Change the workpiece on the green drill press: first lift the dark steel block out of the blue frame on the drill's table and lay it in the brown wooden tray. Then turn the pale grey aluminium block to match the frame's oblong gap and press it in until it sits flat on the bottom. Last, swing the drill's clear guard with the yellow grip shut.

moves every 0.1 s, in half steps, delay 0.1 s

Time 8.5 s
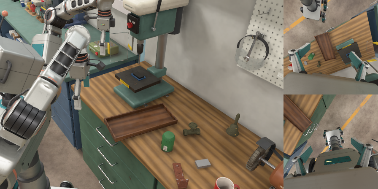C537 R448674471500600500496500400144e424639396 L460667570500600500504500600144e391641599

hold
R500504500 L500504500e496500496
R500514500e503514500 L500514500e487500484
R500530500e503530500 L500530500e480508475
R501546499e507546499 L503546500e477520469
R504564499e513560496 L504562499e479532470
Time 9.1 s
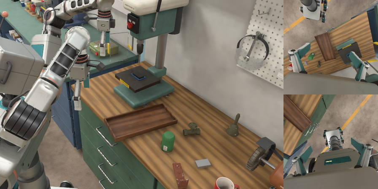C537 R448677471500600500496500400144e424642396 L460670570500600500504500600144e389642596

R506574500e518568493 L506574500e484542479
R506574500500500503500e520568494 L506574500500500503500e491550486
R504566501e517564497 L504566501e499554490
R503560500e516562499 L503562500e504556493
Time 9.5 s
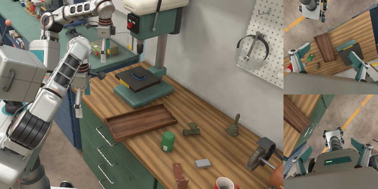C537 R449688471499600500496500400144e427652395 L461680570499600500504500600144e387649593

R503558500e516562499 L504560499e504558496
R503564500e521564496 L504564499e506562500
R506564500e523564494 L506564500e506562500
R506562500e524564496 L504560501e506562500
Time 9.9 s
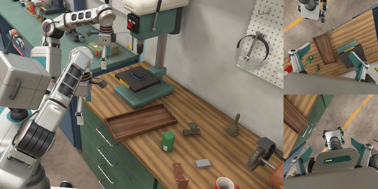C537 R449697471499600500496500400144e430662394 L461690570499600500504500600144e388658593

R503560500e527564496 L501560501e504562499
R500558500e527564496 L500560500e503562500
R500560500e531564494 L497560500e500562500
R508562500501500504500e535566496 L496552499e497560497
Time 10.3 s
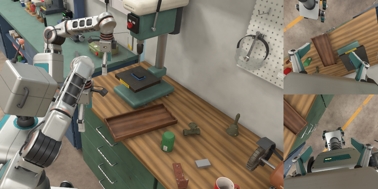C537 R450706471499600500496500400144e434671394 L461699570499600500504500600144e388668593

R516556499500500506500e537564500 L492538500500500500500e494554492
R516540499500500506500e528546500 L490520499500500497500e491538492
L492506500e491520494
hold
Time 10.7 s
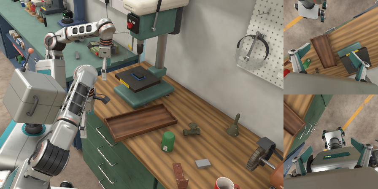C537 R452714471497600500496500400144e438679394 L461705570500600500504500600144e387675593

hold
hold
hold
hold
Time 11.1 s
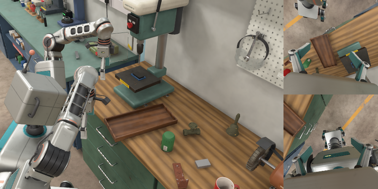C537 R452714471497600500496500400144e438679394 L460705570500600500504500600144e386675593

L504508507501508499500e507512516
L509518517504518496496e511522534
L521536532510536493500e513534549
L530550547514550489492
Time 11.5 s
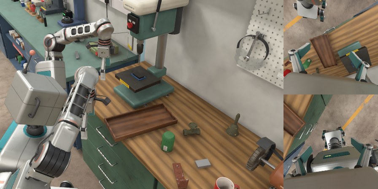C537 R452714471497600500496500400144e438679394 L460706571501600501509499600144e388677596

L533560558521564487500
L537566565525572486497
L540570571531578489500
L544574572533578493496
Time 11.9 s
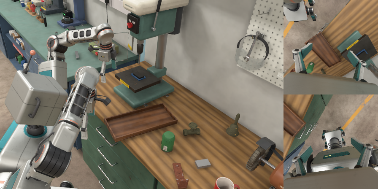C537 R452714471496600500496500400144e438679394 L465715580510599510540487591133e387684605

L543574573537578497500
L541574572540578500497
L541572572542576506500e502538535
L541572572544574507495e504534533
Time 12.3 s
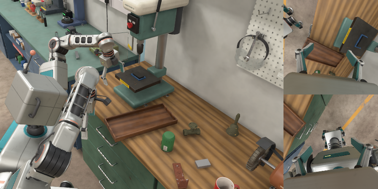C537 R452715471496600500496500400144e439679394 L472726591518596523572471563126e387690611

L543564573545572511500e503528525
L543554573547572513495e500522520
L543534573550572513500
L545520573551572511494
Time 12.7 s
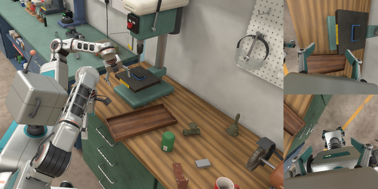C537 R452715471496600500496500400144e439679394 L478736603524590536591466523116e387693614

L548502576552570510500
L550488578552570507493
L551476579554568505500
L553470580554568503496
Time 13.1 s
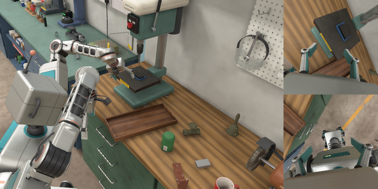C537 R452715471496600500496500400144e439679394 L485736614536580548593470479103e384696616

L557476582555566501500
L561488583557564500500
L562506582557560500500
L561522575554552497500
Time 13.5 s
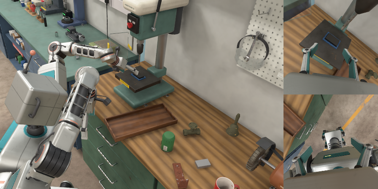C537 R452715471496600500496500400144e439679394 L494733627553566553579483442099e380703621

L553530558545542497500
L540530542534530497500
L526520525
hold
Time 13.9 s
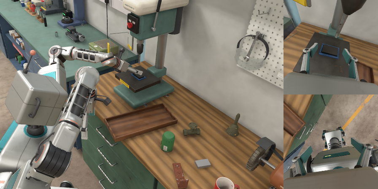C537 R452715471496600500496500400144e439680394 L502737636566553554564498423099e378712625

L506504503504502499500
L501502501
hold
hold
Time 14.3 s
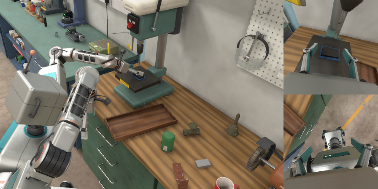C537 R452715471496600500496500400144e439679394 L503738637567551554563500422099e378713626

hold
L507514501500500500488
L514526503500500500485
L516538504
L514542503
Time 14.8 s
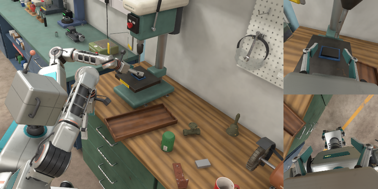C537 R452715471496600500496500400144e439679394 L504740637567551554563500422089e380714627

L508532503
hold
hold
L500502500500500500460
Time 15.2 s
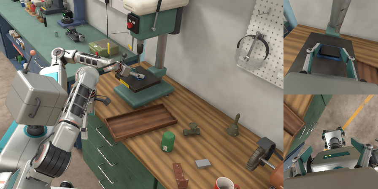C537 R452715471496600500496500400144e439679394 L505744638567551554563500422084e381715627

L500500500500500500460
L500500500500500500460
L499502501500500500490
L499500501500500500490
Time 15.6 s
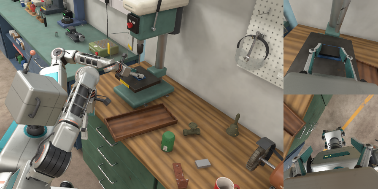C537 R452715471496600500496500400144e439679394 L505744638567551554563500422073e381715627

L499494501500500500490
L499488501
L499478501
L500468500
L500458500
L499454499
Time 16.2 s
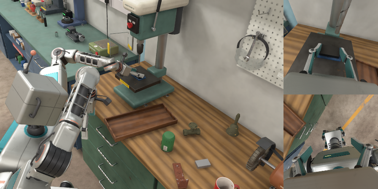C537 R452715471496600500496500400144e438679394 L505742638567552554563500422073e381714627

L499466499
L499484499
hold
L500494500
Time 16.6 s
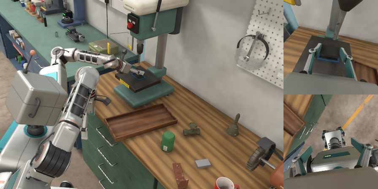C537 R452715471496600500496500400144e439680394 L505738638567551554563500422073e381713626

L499494499
hold
L500498497500502500500
L497498486500506500500
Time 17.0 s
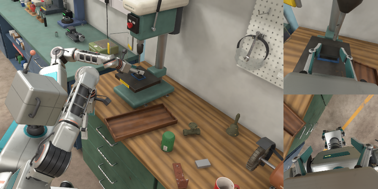C537 R452715471496600500496500400144e439679394 L505738638567551554563500422073e381713626

L494498472500514500500
L489498446500524500500
L484498425500534500500
L481498402500544500500
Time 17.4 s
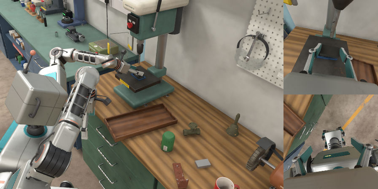C537 R452715471496600500496500400144e439679394 L504738632572551547554500416073e377715627

L478496391500550500500
L477496384500552500500
L477496381500554500500
L480498378500554500500
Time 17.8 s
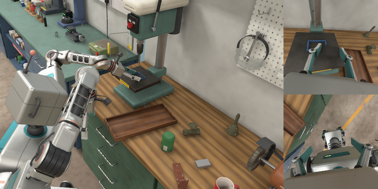C537 R452715471496600500496500400144e439679394 L501737615582551527531500405073e370721628

L483498376500556500500
L488500376500556500500
L495498374500556500500
L505500373500556500500
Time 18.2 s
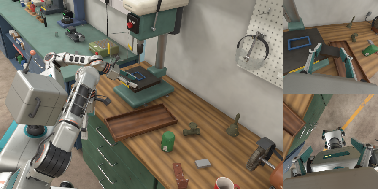C537 R452715471496600500496500400144e439679394 L499737596586551502502500400073e369726629

L515502371499556499500
L524506371499554499500
L529516374499554499500
L529544385500554500500
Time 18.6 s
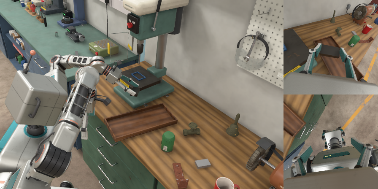C537 R452715471496600500496500400144e439679394 L502738577583551478474500403073e380733633

L528576401500554500500
L520608429499548499500
L513630453499540499500
L504644476499532499500
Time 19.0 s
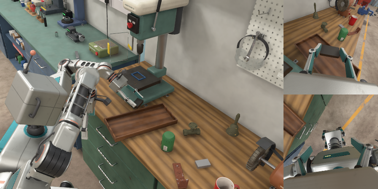C537 R452715471496600500496500400144e439679394 L506752564574551457449500414073e387739635

L499648490500526500500
L497636500500520500500
L497614503500516500500
L497582503
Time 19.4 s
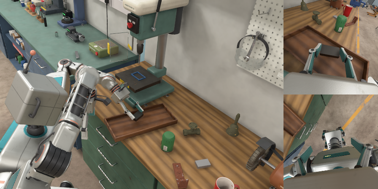C537 R452715471496600500496500400144e439680394 L506773562568551447439500421073e386739635

L499556501
L497532500
hold
hold
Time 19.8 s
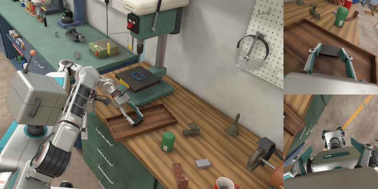C537 R452715471496600500496500400144e439679394 L506780562567550446437500422073e386740635

hold
hold
L500502500500500500517
hold
hold
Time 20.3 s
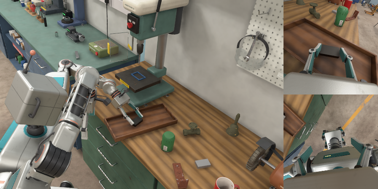C537 R452715471496600500496500400144e439680394 L506781562567551446437500422084e386740635

hold
L500498500
L500484500
L503464500
L507432496
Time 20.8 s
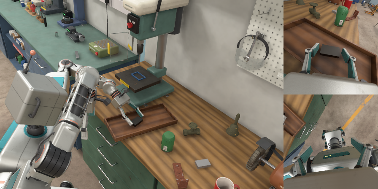C537 R452715471496600500496500400144e439680394 L506780562567551446437500422090e386740635

L516406490501496501496
L538394473501492501500
L562396457500484500491
L590410443499476501500e671616487
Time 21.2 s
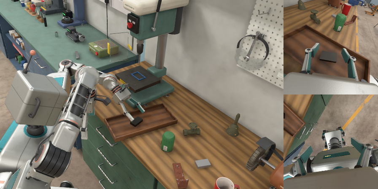C537 R452715471496600500496500400144e439679394 L509767560568552447438500421083e394744635

L610424435499470499496e708624461
L620432428499466499500e718596437
L624436420500466497496
L624440418500466497500
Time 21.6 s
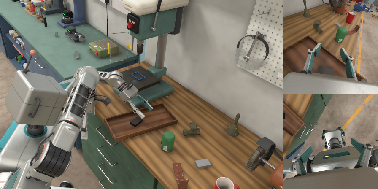C537 R452715471496600500496500400144e439679394 L524756551574552457450499414074e425761629

L621442415501466499497
L621452412501466499500
L620462408503464500497
L617478402501464501500e628448377
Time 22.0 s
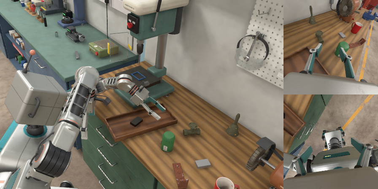C537 R452715471496600500496500400144e439679394 L543747538580552470465499406067e451759612

L613492398503464503500e610426378
L609512394503464503500e592412380
L604528392504464504500e577404374
L596544392503464506500e567408367
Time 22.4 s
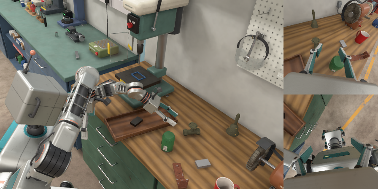C537 R452715471496600500496500400144e439679394 L560746523583554485483499401067e467747593

L590556392503466506500e558412357
L585564392501466507500e549424346
L585570392501466507500e542430325
L583570394501466507500e531446310
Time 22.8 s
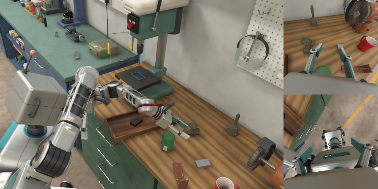C537 R452715471496600500496500400144e439679394 L574754506582557501502499400067e476735570

L582570398501468507500e521462292
L579572409501472507500e508488293
L575570425500476506500e497520302
L559564452500484503500
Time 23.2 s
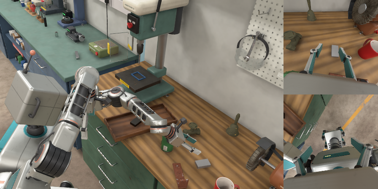C537 R452715471496600500496500400144e439680394 L587765490578561515518500402067e479731538

L544554473500490500500
L525538491
hold
hold
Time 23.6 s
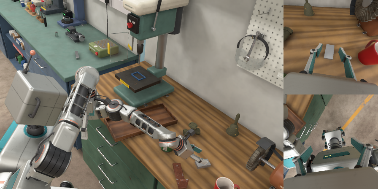C537 R452715471496600500496500400144e439679394 L593772485576562519524500403067e478737525

hold
hold
hold
hold
hold
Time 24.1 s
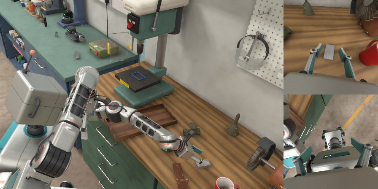C537 R452715471496600500496500400144e439679394 L594773485576562519524500403067e478737525

L506512503
L511524503
L516542504
L516552504
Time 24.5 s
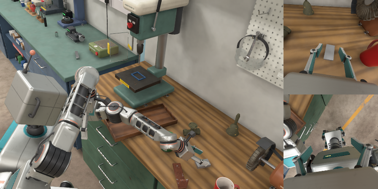C537 R452715471496600500496500400144e439679394 L595776485576562519524500403067e478739524

L510550504
L506540503
L501528501
hold
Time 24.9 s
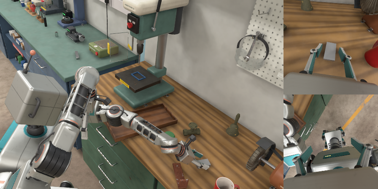C537 R452715471496600500496500400144e439679394 L596783486576561519524500403067e478743524

hold
L500502500500500500460
L500500500500500500460
L500500500500500500460
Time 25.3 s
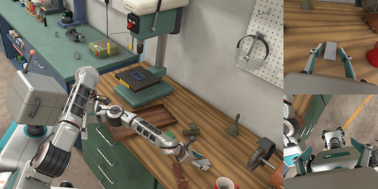C537 R452715471496600500496500400144e439679394 L596783486577561519524500403058e478743524

L500500500500500500460
L500500500500500500490
L500500500500500500490
L500498500500500500490
L499484499
L493470499
L467454490
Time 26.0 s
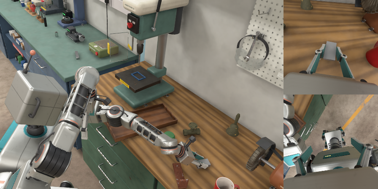C537 R452715471496600500496500400144e439679394 L596783486576561519524500403042e478742524

L439448485
L411452479e496418566
L400464479e492418562
L408476482
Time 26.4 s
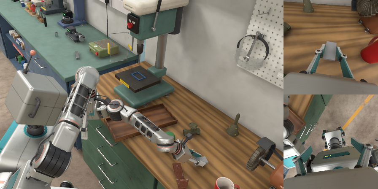C537 R452715471496600500496500400144e439679394 L588775483577561519524500403042e478732533

L428488487
L456494493
hold
L490498499
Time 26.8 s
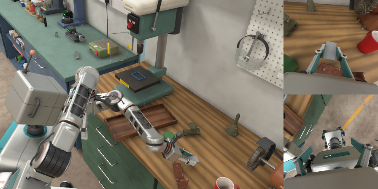C537 R452715471496600500496500400144e439680394 L577773481577561519524500403042e477726537

hold
hold
hold
L500498500
R497492500 L499486499
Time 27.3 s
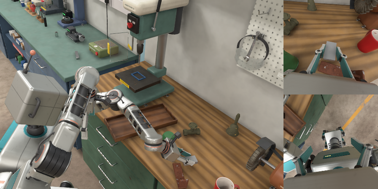C537 R452715471496600500496500400144e439679394 L576773481576561519524500403042e477726537

R494478500e484478501 L499468499499500499500e489480494
R492462500500500497500e475460503 L497450500e479464490
R490444501e466444503 L496432499500500497500e470452485
R490434501e463436509 L494424500500500497500e469446480
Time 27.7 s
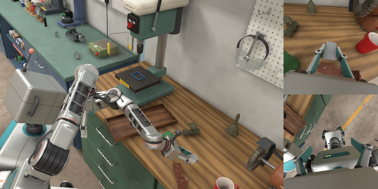C537 R451710471497600500496500400144e435675394 L576766481577561519524500403042e475721536

R497428500e463434511 L497426500e470446479
R503432500e468436510 L501436501e472448480
R503436500e472438509 L501440501e474452480
R500442500e477440506 L499444499e477454480
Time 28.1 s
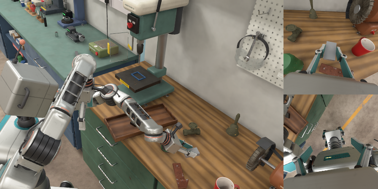C537 R450699471497600500496500400144e430665396 L576755481577560519524500403042e470713533

R503446500e482442504 L500448500e480456480
R507446499e484442504 L503452500e482456482
R506448500e489444503 L503452500e484454482
R504446499e490444504 L500450500499500501500e486454483
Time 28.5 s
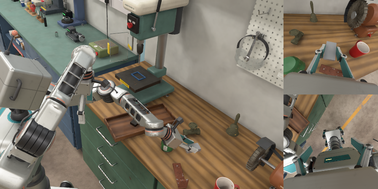C537 R451691471497600500496500400144e427656396 L576747481577560519524500403042e467706530

R503446500500500503500e493444504 L500450500e489454486
R506446500e494444503 L500452500500500503500e490452487
R506446500e497442503 L501452499e491450489
R504444499e499442501 L501450499e493448490
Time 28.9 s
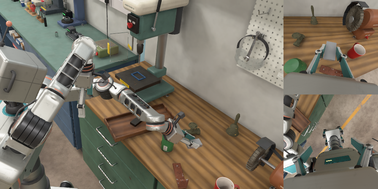C537 R451682471496600500496500400144e426647397 L576740481577561519524500403042e466699528

R503442500e499442501 L500448500e494446492
R503444500e500442500 L501448501e497446494
R503452500e506446497 L501454501e499446499
R503462500e508454494 L501464501e500454500
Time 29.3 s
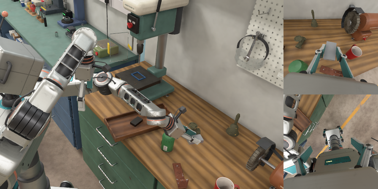C537 R452674471496600500496500400144e426638397 L576732481577561519524500403042e465691527

Re506470494 L500478500
hold
hold
L500496500
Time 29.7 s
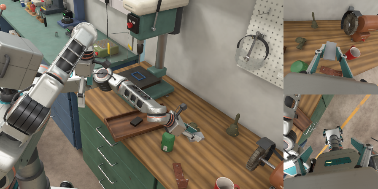C537 R452671471496600500496500400144e427635397 L576729481577561519524500403042e465687527

hold
hold
hold
L494500517500494500500
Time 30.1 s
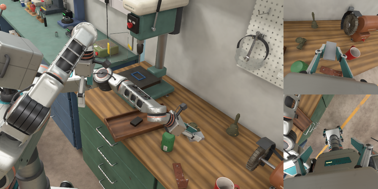C537 R452671471496600500496500400144e427635397 L576729481577561519524500403042e465687527

L487502535500488500500
L476502569500476500500
L466504596500466500500
L458506622500456500500
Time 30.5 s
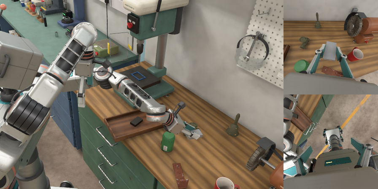C537 R452671471496600500496500400144e427635397 L573730489575561526533500406042e465685531

L451508637500450503500
L447508647500446503500
L445508651500444503500
L444508653501444501500
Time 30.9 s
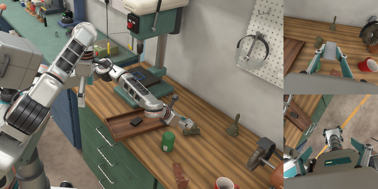C537 R452671471496600500496500400144e427635397 L566731510565562544556500417042e465680541

L444508653501444501500
L442508651501444501500
L441508650500444500500
L441508650500444500500
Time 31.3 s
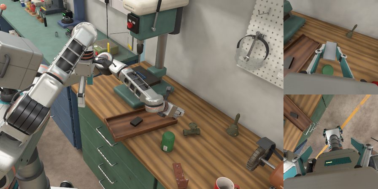C537 R452671471496600500496500400144e427635397 L557732533550562561577500437042e464676549

L440506649500444500500
L437506649501444501500
L434506646501444501500
L433506644501444501500
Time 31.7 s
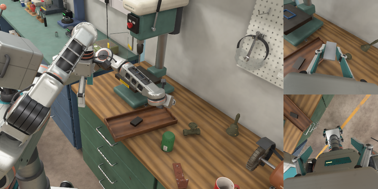C537 R452671471496600500496500400144e427635397 L548733555531561573592500461042e462674557

L431506643500444500500
L428506643500446500500
L427506642500446500500
L425506640501446501500
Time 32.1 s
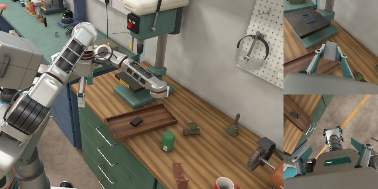C537 R452671471496600500496500400144e427635397 L538735577509562578599500489042e460674566

L425504640501446501500
L425504637501446501500
L424504639500446500500
L425504637500446500500
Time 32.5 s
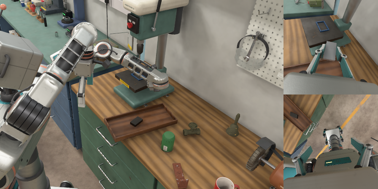C537 R452671471496600500496500400144e427635397 L526735598486561578599500517042e458674574

L428504640500446500500
L431504640501446501500
L434504637501446501500
L441506630501450501500
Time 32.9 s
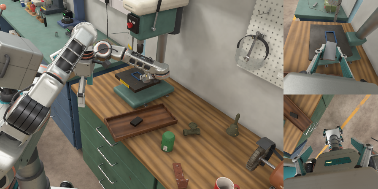C537 R452671471496600500496500400144e427635397 L515736619465562570590501544042e456678581

L448510620503456500500
L461516593503470500500
L473522567503482500500
L485520538
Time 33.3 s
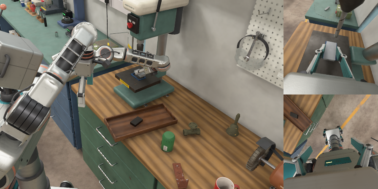C537 R452671471496600500496500400144e427635397 L508738635451561562579501561042e457686584

L493512518500496500500
hold
hold
hold
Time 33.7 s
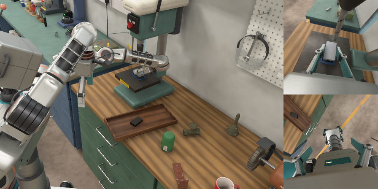C537 R452671471496600500496500400144e427635397 L508740638450561561578501563042e457688585

hold
L500506500
L500514500
L500518500
L499520499
L499518499
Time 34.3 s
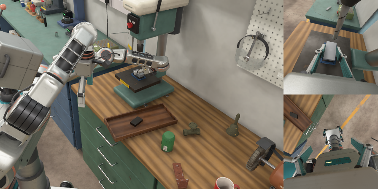C537 R452671471496600500496500400144e427635397 L508742638450561562578501562042e458689585

L499516499500502500513
hold
L500506500
hold
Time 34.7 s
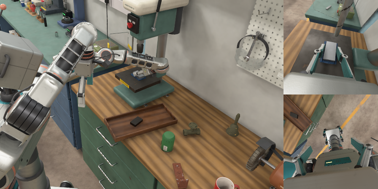C537 R452671471496600500496500400144e427635397 L507744638451561562578501562054e457689586

L501500501
L503492500
L503480500
L501470499
L501466499
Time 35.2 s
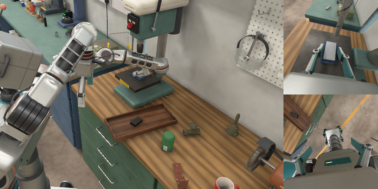C537 R452671471496600500496500400144e427635397 L508743638451561562579501562055e457688586

L500476497
L501486499
hold
L500498500500500500461
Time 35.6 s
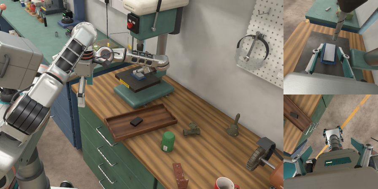C537 R452671471496600500496500400144e427635397 L508739637451561562579501562055e457687585

hold
hold
hold
hold
hold
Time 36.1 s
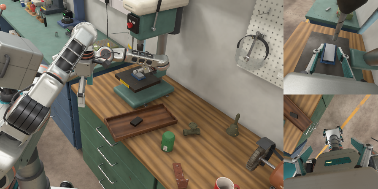C537 R452671471496600500496500400144e427635397 L508739637451561562579500562032e457687585

hold
hold
L500502500
L500510500
L500522500
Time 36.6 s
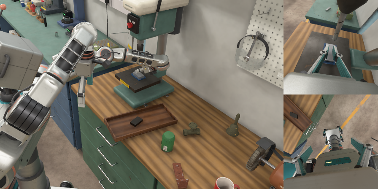C537 R452671471496600500496500400144e427635397 L508739637451561562579500562016e457687585

L500532500
L500536500
L500538500
L500538500
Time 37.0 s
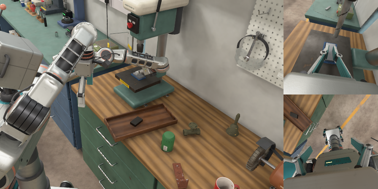C537 R452671471496600500496500400144e427635397 L508742637451561563579500562015e458689585

L500540500
hold
hold
hold
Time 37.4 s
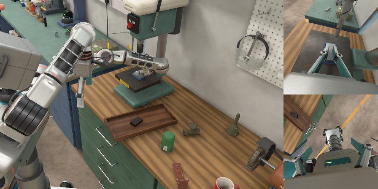C537 R451671470496600501496500400144e427635397 L508742637451559564579499562015e458690584

L500524500
L500504500
L497478494492504497500
L490452487490512496500
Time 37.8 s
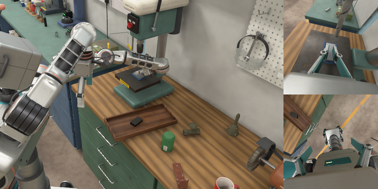C537 R452671471496600500496500400144e427635397 L508742637451560563579500562016e458689585

L482448473487524493500
L472456463487534490500e413414588
L466480452483542489500
R500500503 L467494451482548490500
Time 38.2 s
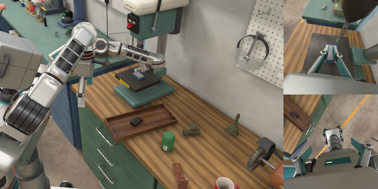C537 R452671471496600500496500400144e427635397 L504735633463566566587500549016e446676596

L466500446480550492500
L463498444480550494500
L462498442479550496500
L463500444479550496500
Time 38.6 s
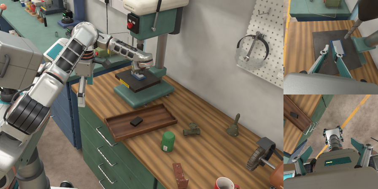C537 R452671471496600500496500400144e427635397 L499735625484573566597500524016e432671609

L464502445479550499500
L464502445479548499500
L463500444479548501500
L463498444477548503500
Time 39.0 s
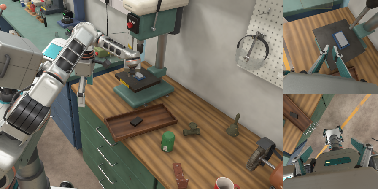C537 R452671471496600500496500400144e427635397 L494735616501580560600500498016e420673618

L464500445479550504500
L463500446479550504500e441544545
L462500445480550506500e445548541
L462500445479550507500
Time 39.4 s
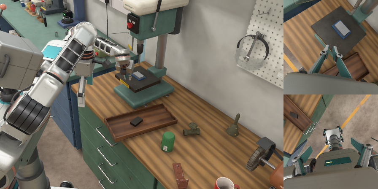C537 R452671471496600500496500400144e427634397 L488735608514586548596500472016e410679625

L462500445480550509500e455548531
L462498448482550510503e458546528
L456494459484550510500e456548527
L449488475487550510507e449556528
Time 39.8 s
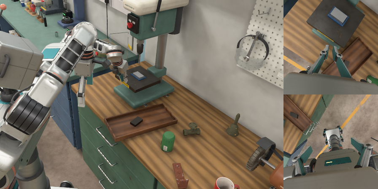C537 R452671471496600500496500400144e427635397 L482735600521591535585500447018e404686630

L438476509492550506500e432578531
L428464544497548503505e415600534
L424454582503542497500
L424450605507534493506
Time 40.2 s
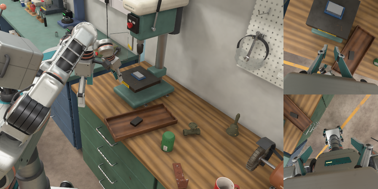C537 R452671471496600500496500400144e427635397 L472730604528593526569500427028e392699635

L427448619510526490500e407602512
L428448626511520489505e402580505
L430446630513518487500e397556499
L428446635513516487505e393540495
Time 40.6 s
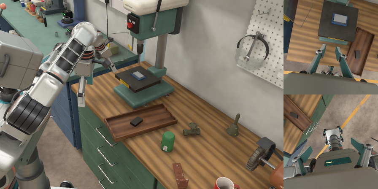C537 R452671471496600500496500400144e427634397 L462722621537589525558499418039e377714636

L430444636511516486500e397526490
L431444635511516486504e398512486
L434446626511516486500e401504483
L440450615511516486500e408490482
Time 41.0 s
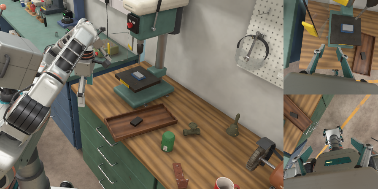C537 R452671471496600500496500400144e427634397 L451714642546585526550499413048e362718634

L449458593510512487500e424486483
L463468571507510490500e441486486
L478478542
L489488523503502497503
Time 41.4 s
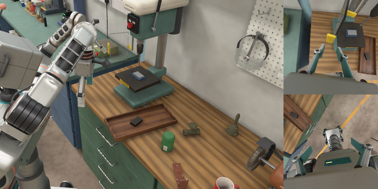C537 R452671471496600500496500400144e427634397 L444708654552581526544500410048e351716632

L496496510501500499503
L499500504501500499503
hold
L500500500
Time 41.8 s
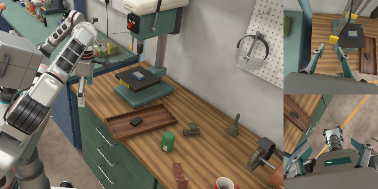C537 R452671471496600500496500400144e427634397 L444708655553581526544500410051e350715632

hold
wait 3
L516504507
L530506513
L548510520500498500500
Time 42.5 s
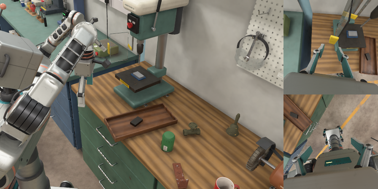C537 R452671471496600500496500400144e427634397 L445708655553580526544500410051e351715632

L558512521
L554510505500498503500
L540508483500496503500
L525504452500494503500e527496507
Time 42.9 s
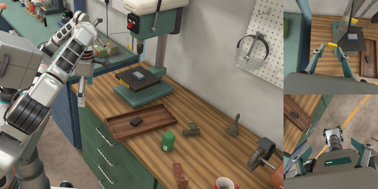C537 R452671471496600500496500400144e427634397 L453710658552581526545500411051e357713634

L515502428499492504500
L514500407497490503500
L519500395497490503500
L527500388497488503500
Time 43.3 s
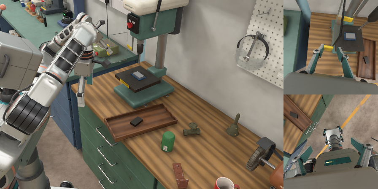C537 R451671471496600500496500400144e426635397 L455710648549582528549501413052e360712635

L535500388497488503500e555466510
L542500392497486503500e566460507
L553502398499488501500e581458504
L565502404500488500500
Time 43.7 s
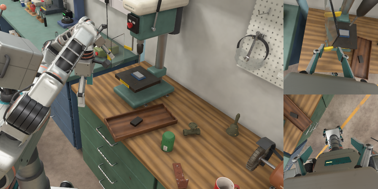C537 R452671471496600500496500400144e427634397 L460710631546583531555500417051e370706636

L573502409500488497500
L583502419501486496500
L587502429501486496500
L588500443503488494500
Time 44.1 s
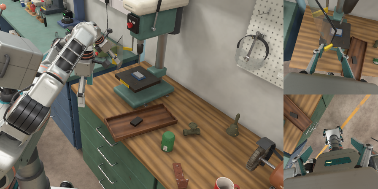C537 R452671471496600500496500400144e427634397 L471710618545582535561501421051e388703636

L583500453503490494500
L579498463504490493500
L576498471507490493500
L572498479507492493500
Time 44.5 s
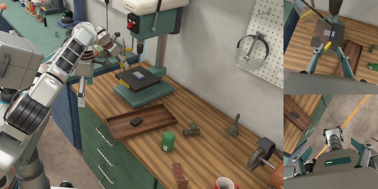C537 R452671471496600500496500400144e427634397 L484710611544581539566500424051e401699633

L565498486506492494500
L555498490504494493500
L545498494
L538500496503496494500
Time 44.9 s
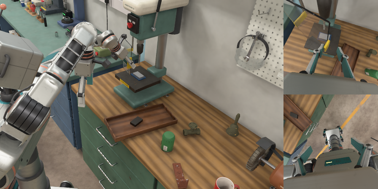C537 R452671471496600500496500400144e427634397 L494710608545578543569501427051e408695630

L531500497
L527500499503498497500
L521500499e508486494
L517500500501498499500e504484496
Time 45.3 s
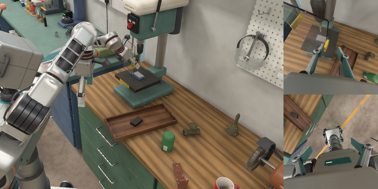C537 R452671471496600500496500400144e427634397 L499710608546577545570500428051e411693629

L513500499e504486496
L510500499e500486497
L508500500
L508500500
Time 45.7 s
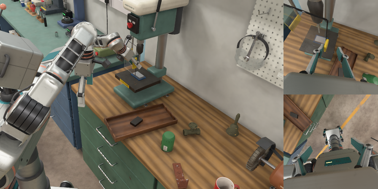C537 R452671471496600500496500400144e427635397 L501710608546576546570500429051e411691628

hold
L508500500501500499500e499490499
Le499490499
L508500500
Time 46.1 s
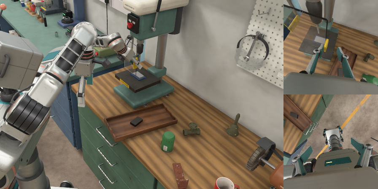C537 R452671471496600500496500400144e427635397 L502710608546576546570501429051e411690628

hold
hold
L506500500499500499497
hold
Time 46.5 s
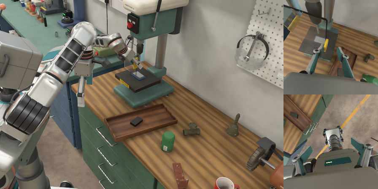C537 R452671471496600500496500400144e427634397 L502710608545576546571501429052e411689628

hold
hold
hold
L504500499501502499500
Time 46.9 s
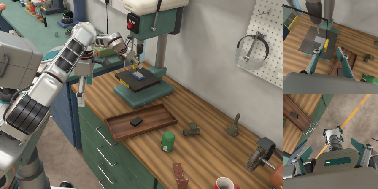C537 R452671471496600500496500400144e427634397 L502710608545576546571500430050e411689628

hold
hold
hold
L493500501499500499504
L479498499499500499532
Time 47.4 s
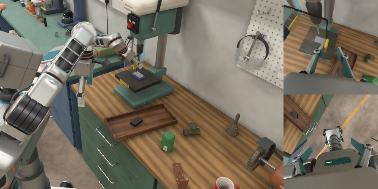C537 R452671471496600500496500400144e427634397 L502710608546576547571501429049e411689628

L458494480e475494509
L439490459500500500540e473476504
L429488441500500500527e475462500
L431488434500500500524e479456496
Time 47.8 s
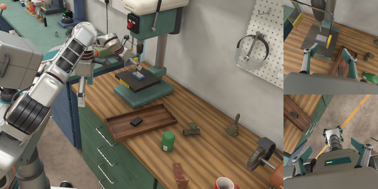C537 R452671471496600500496500400144e427634397 L495709604546576546571500429109e407687629

L443490441e484458493
L456494456e487464493
L472496475
R500500500
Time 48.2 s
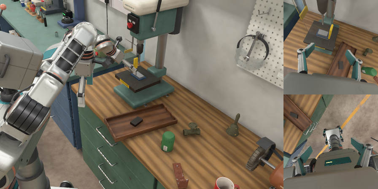C537 R452671471496600500496500400144e427635397 L487707596547575546571500429120e405681628

hold
hold
hold
hold
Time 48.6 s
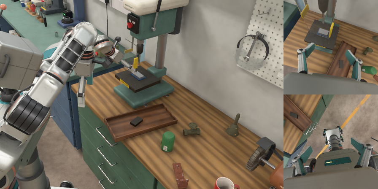C537 R452671471496600500496500400144e427635397 L486707595546576546571500429120e405681628

hold
hold
hold
hold
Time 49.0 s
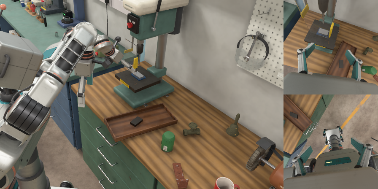C537 R452671471496600500496500400144e427635397 L486707595546576546571500429120e405681628

hold
hold
hold
hold
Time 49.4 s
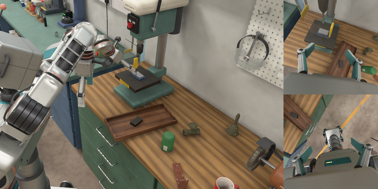C537 R452671471496600500496500400144e427635397 L486707596546576546571500429120e405681628

done
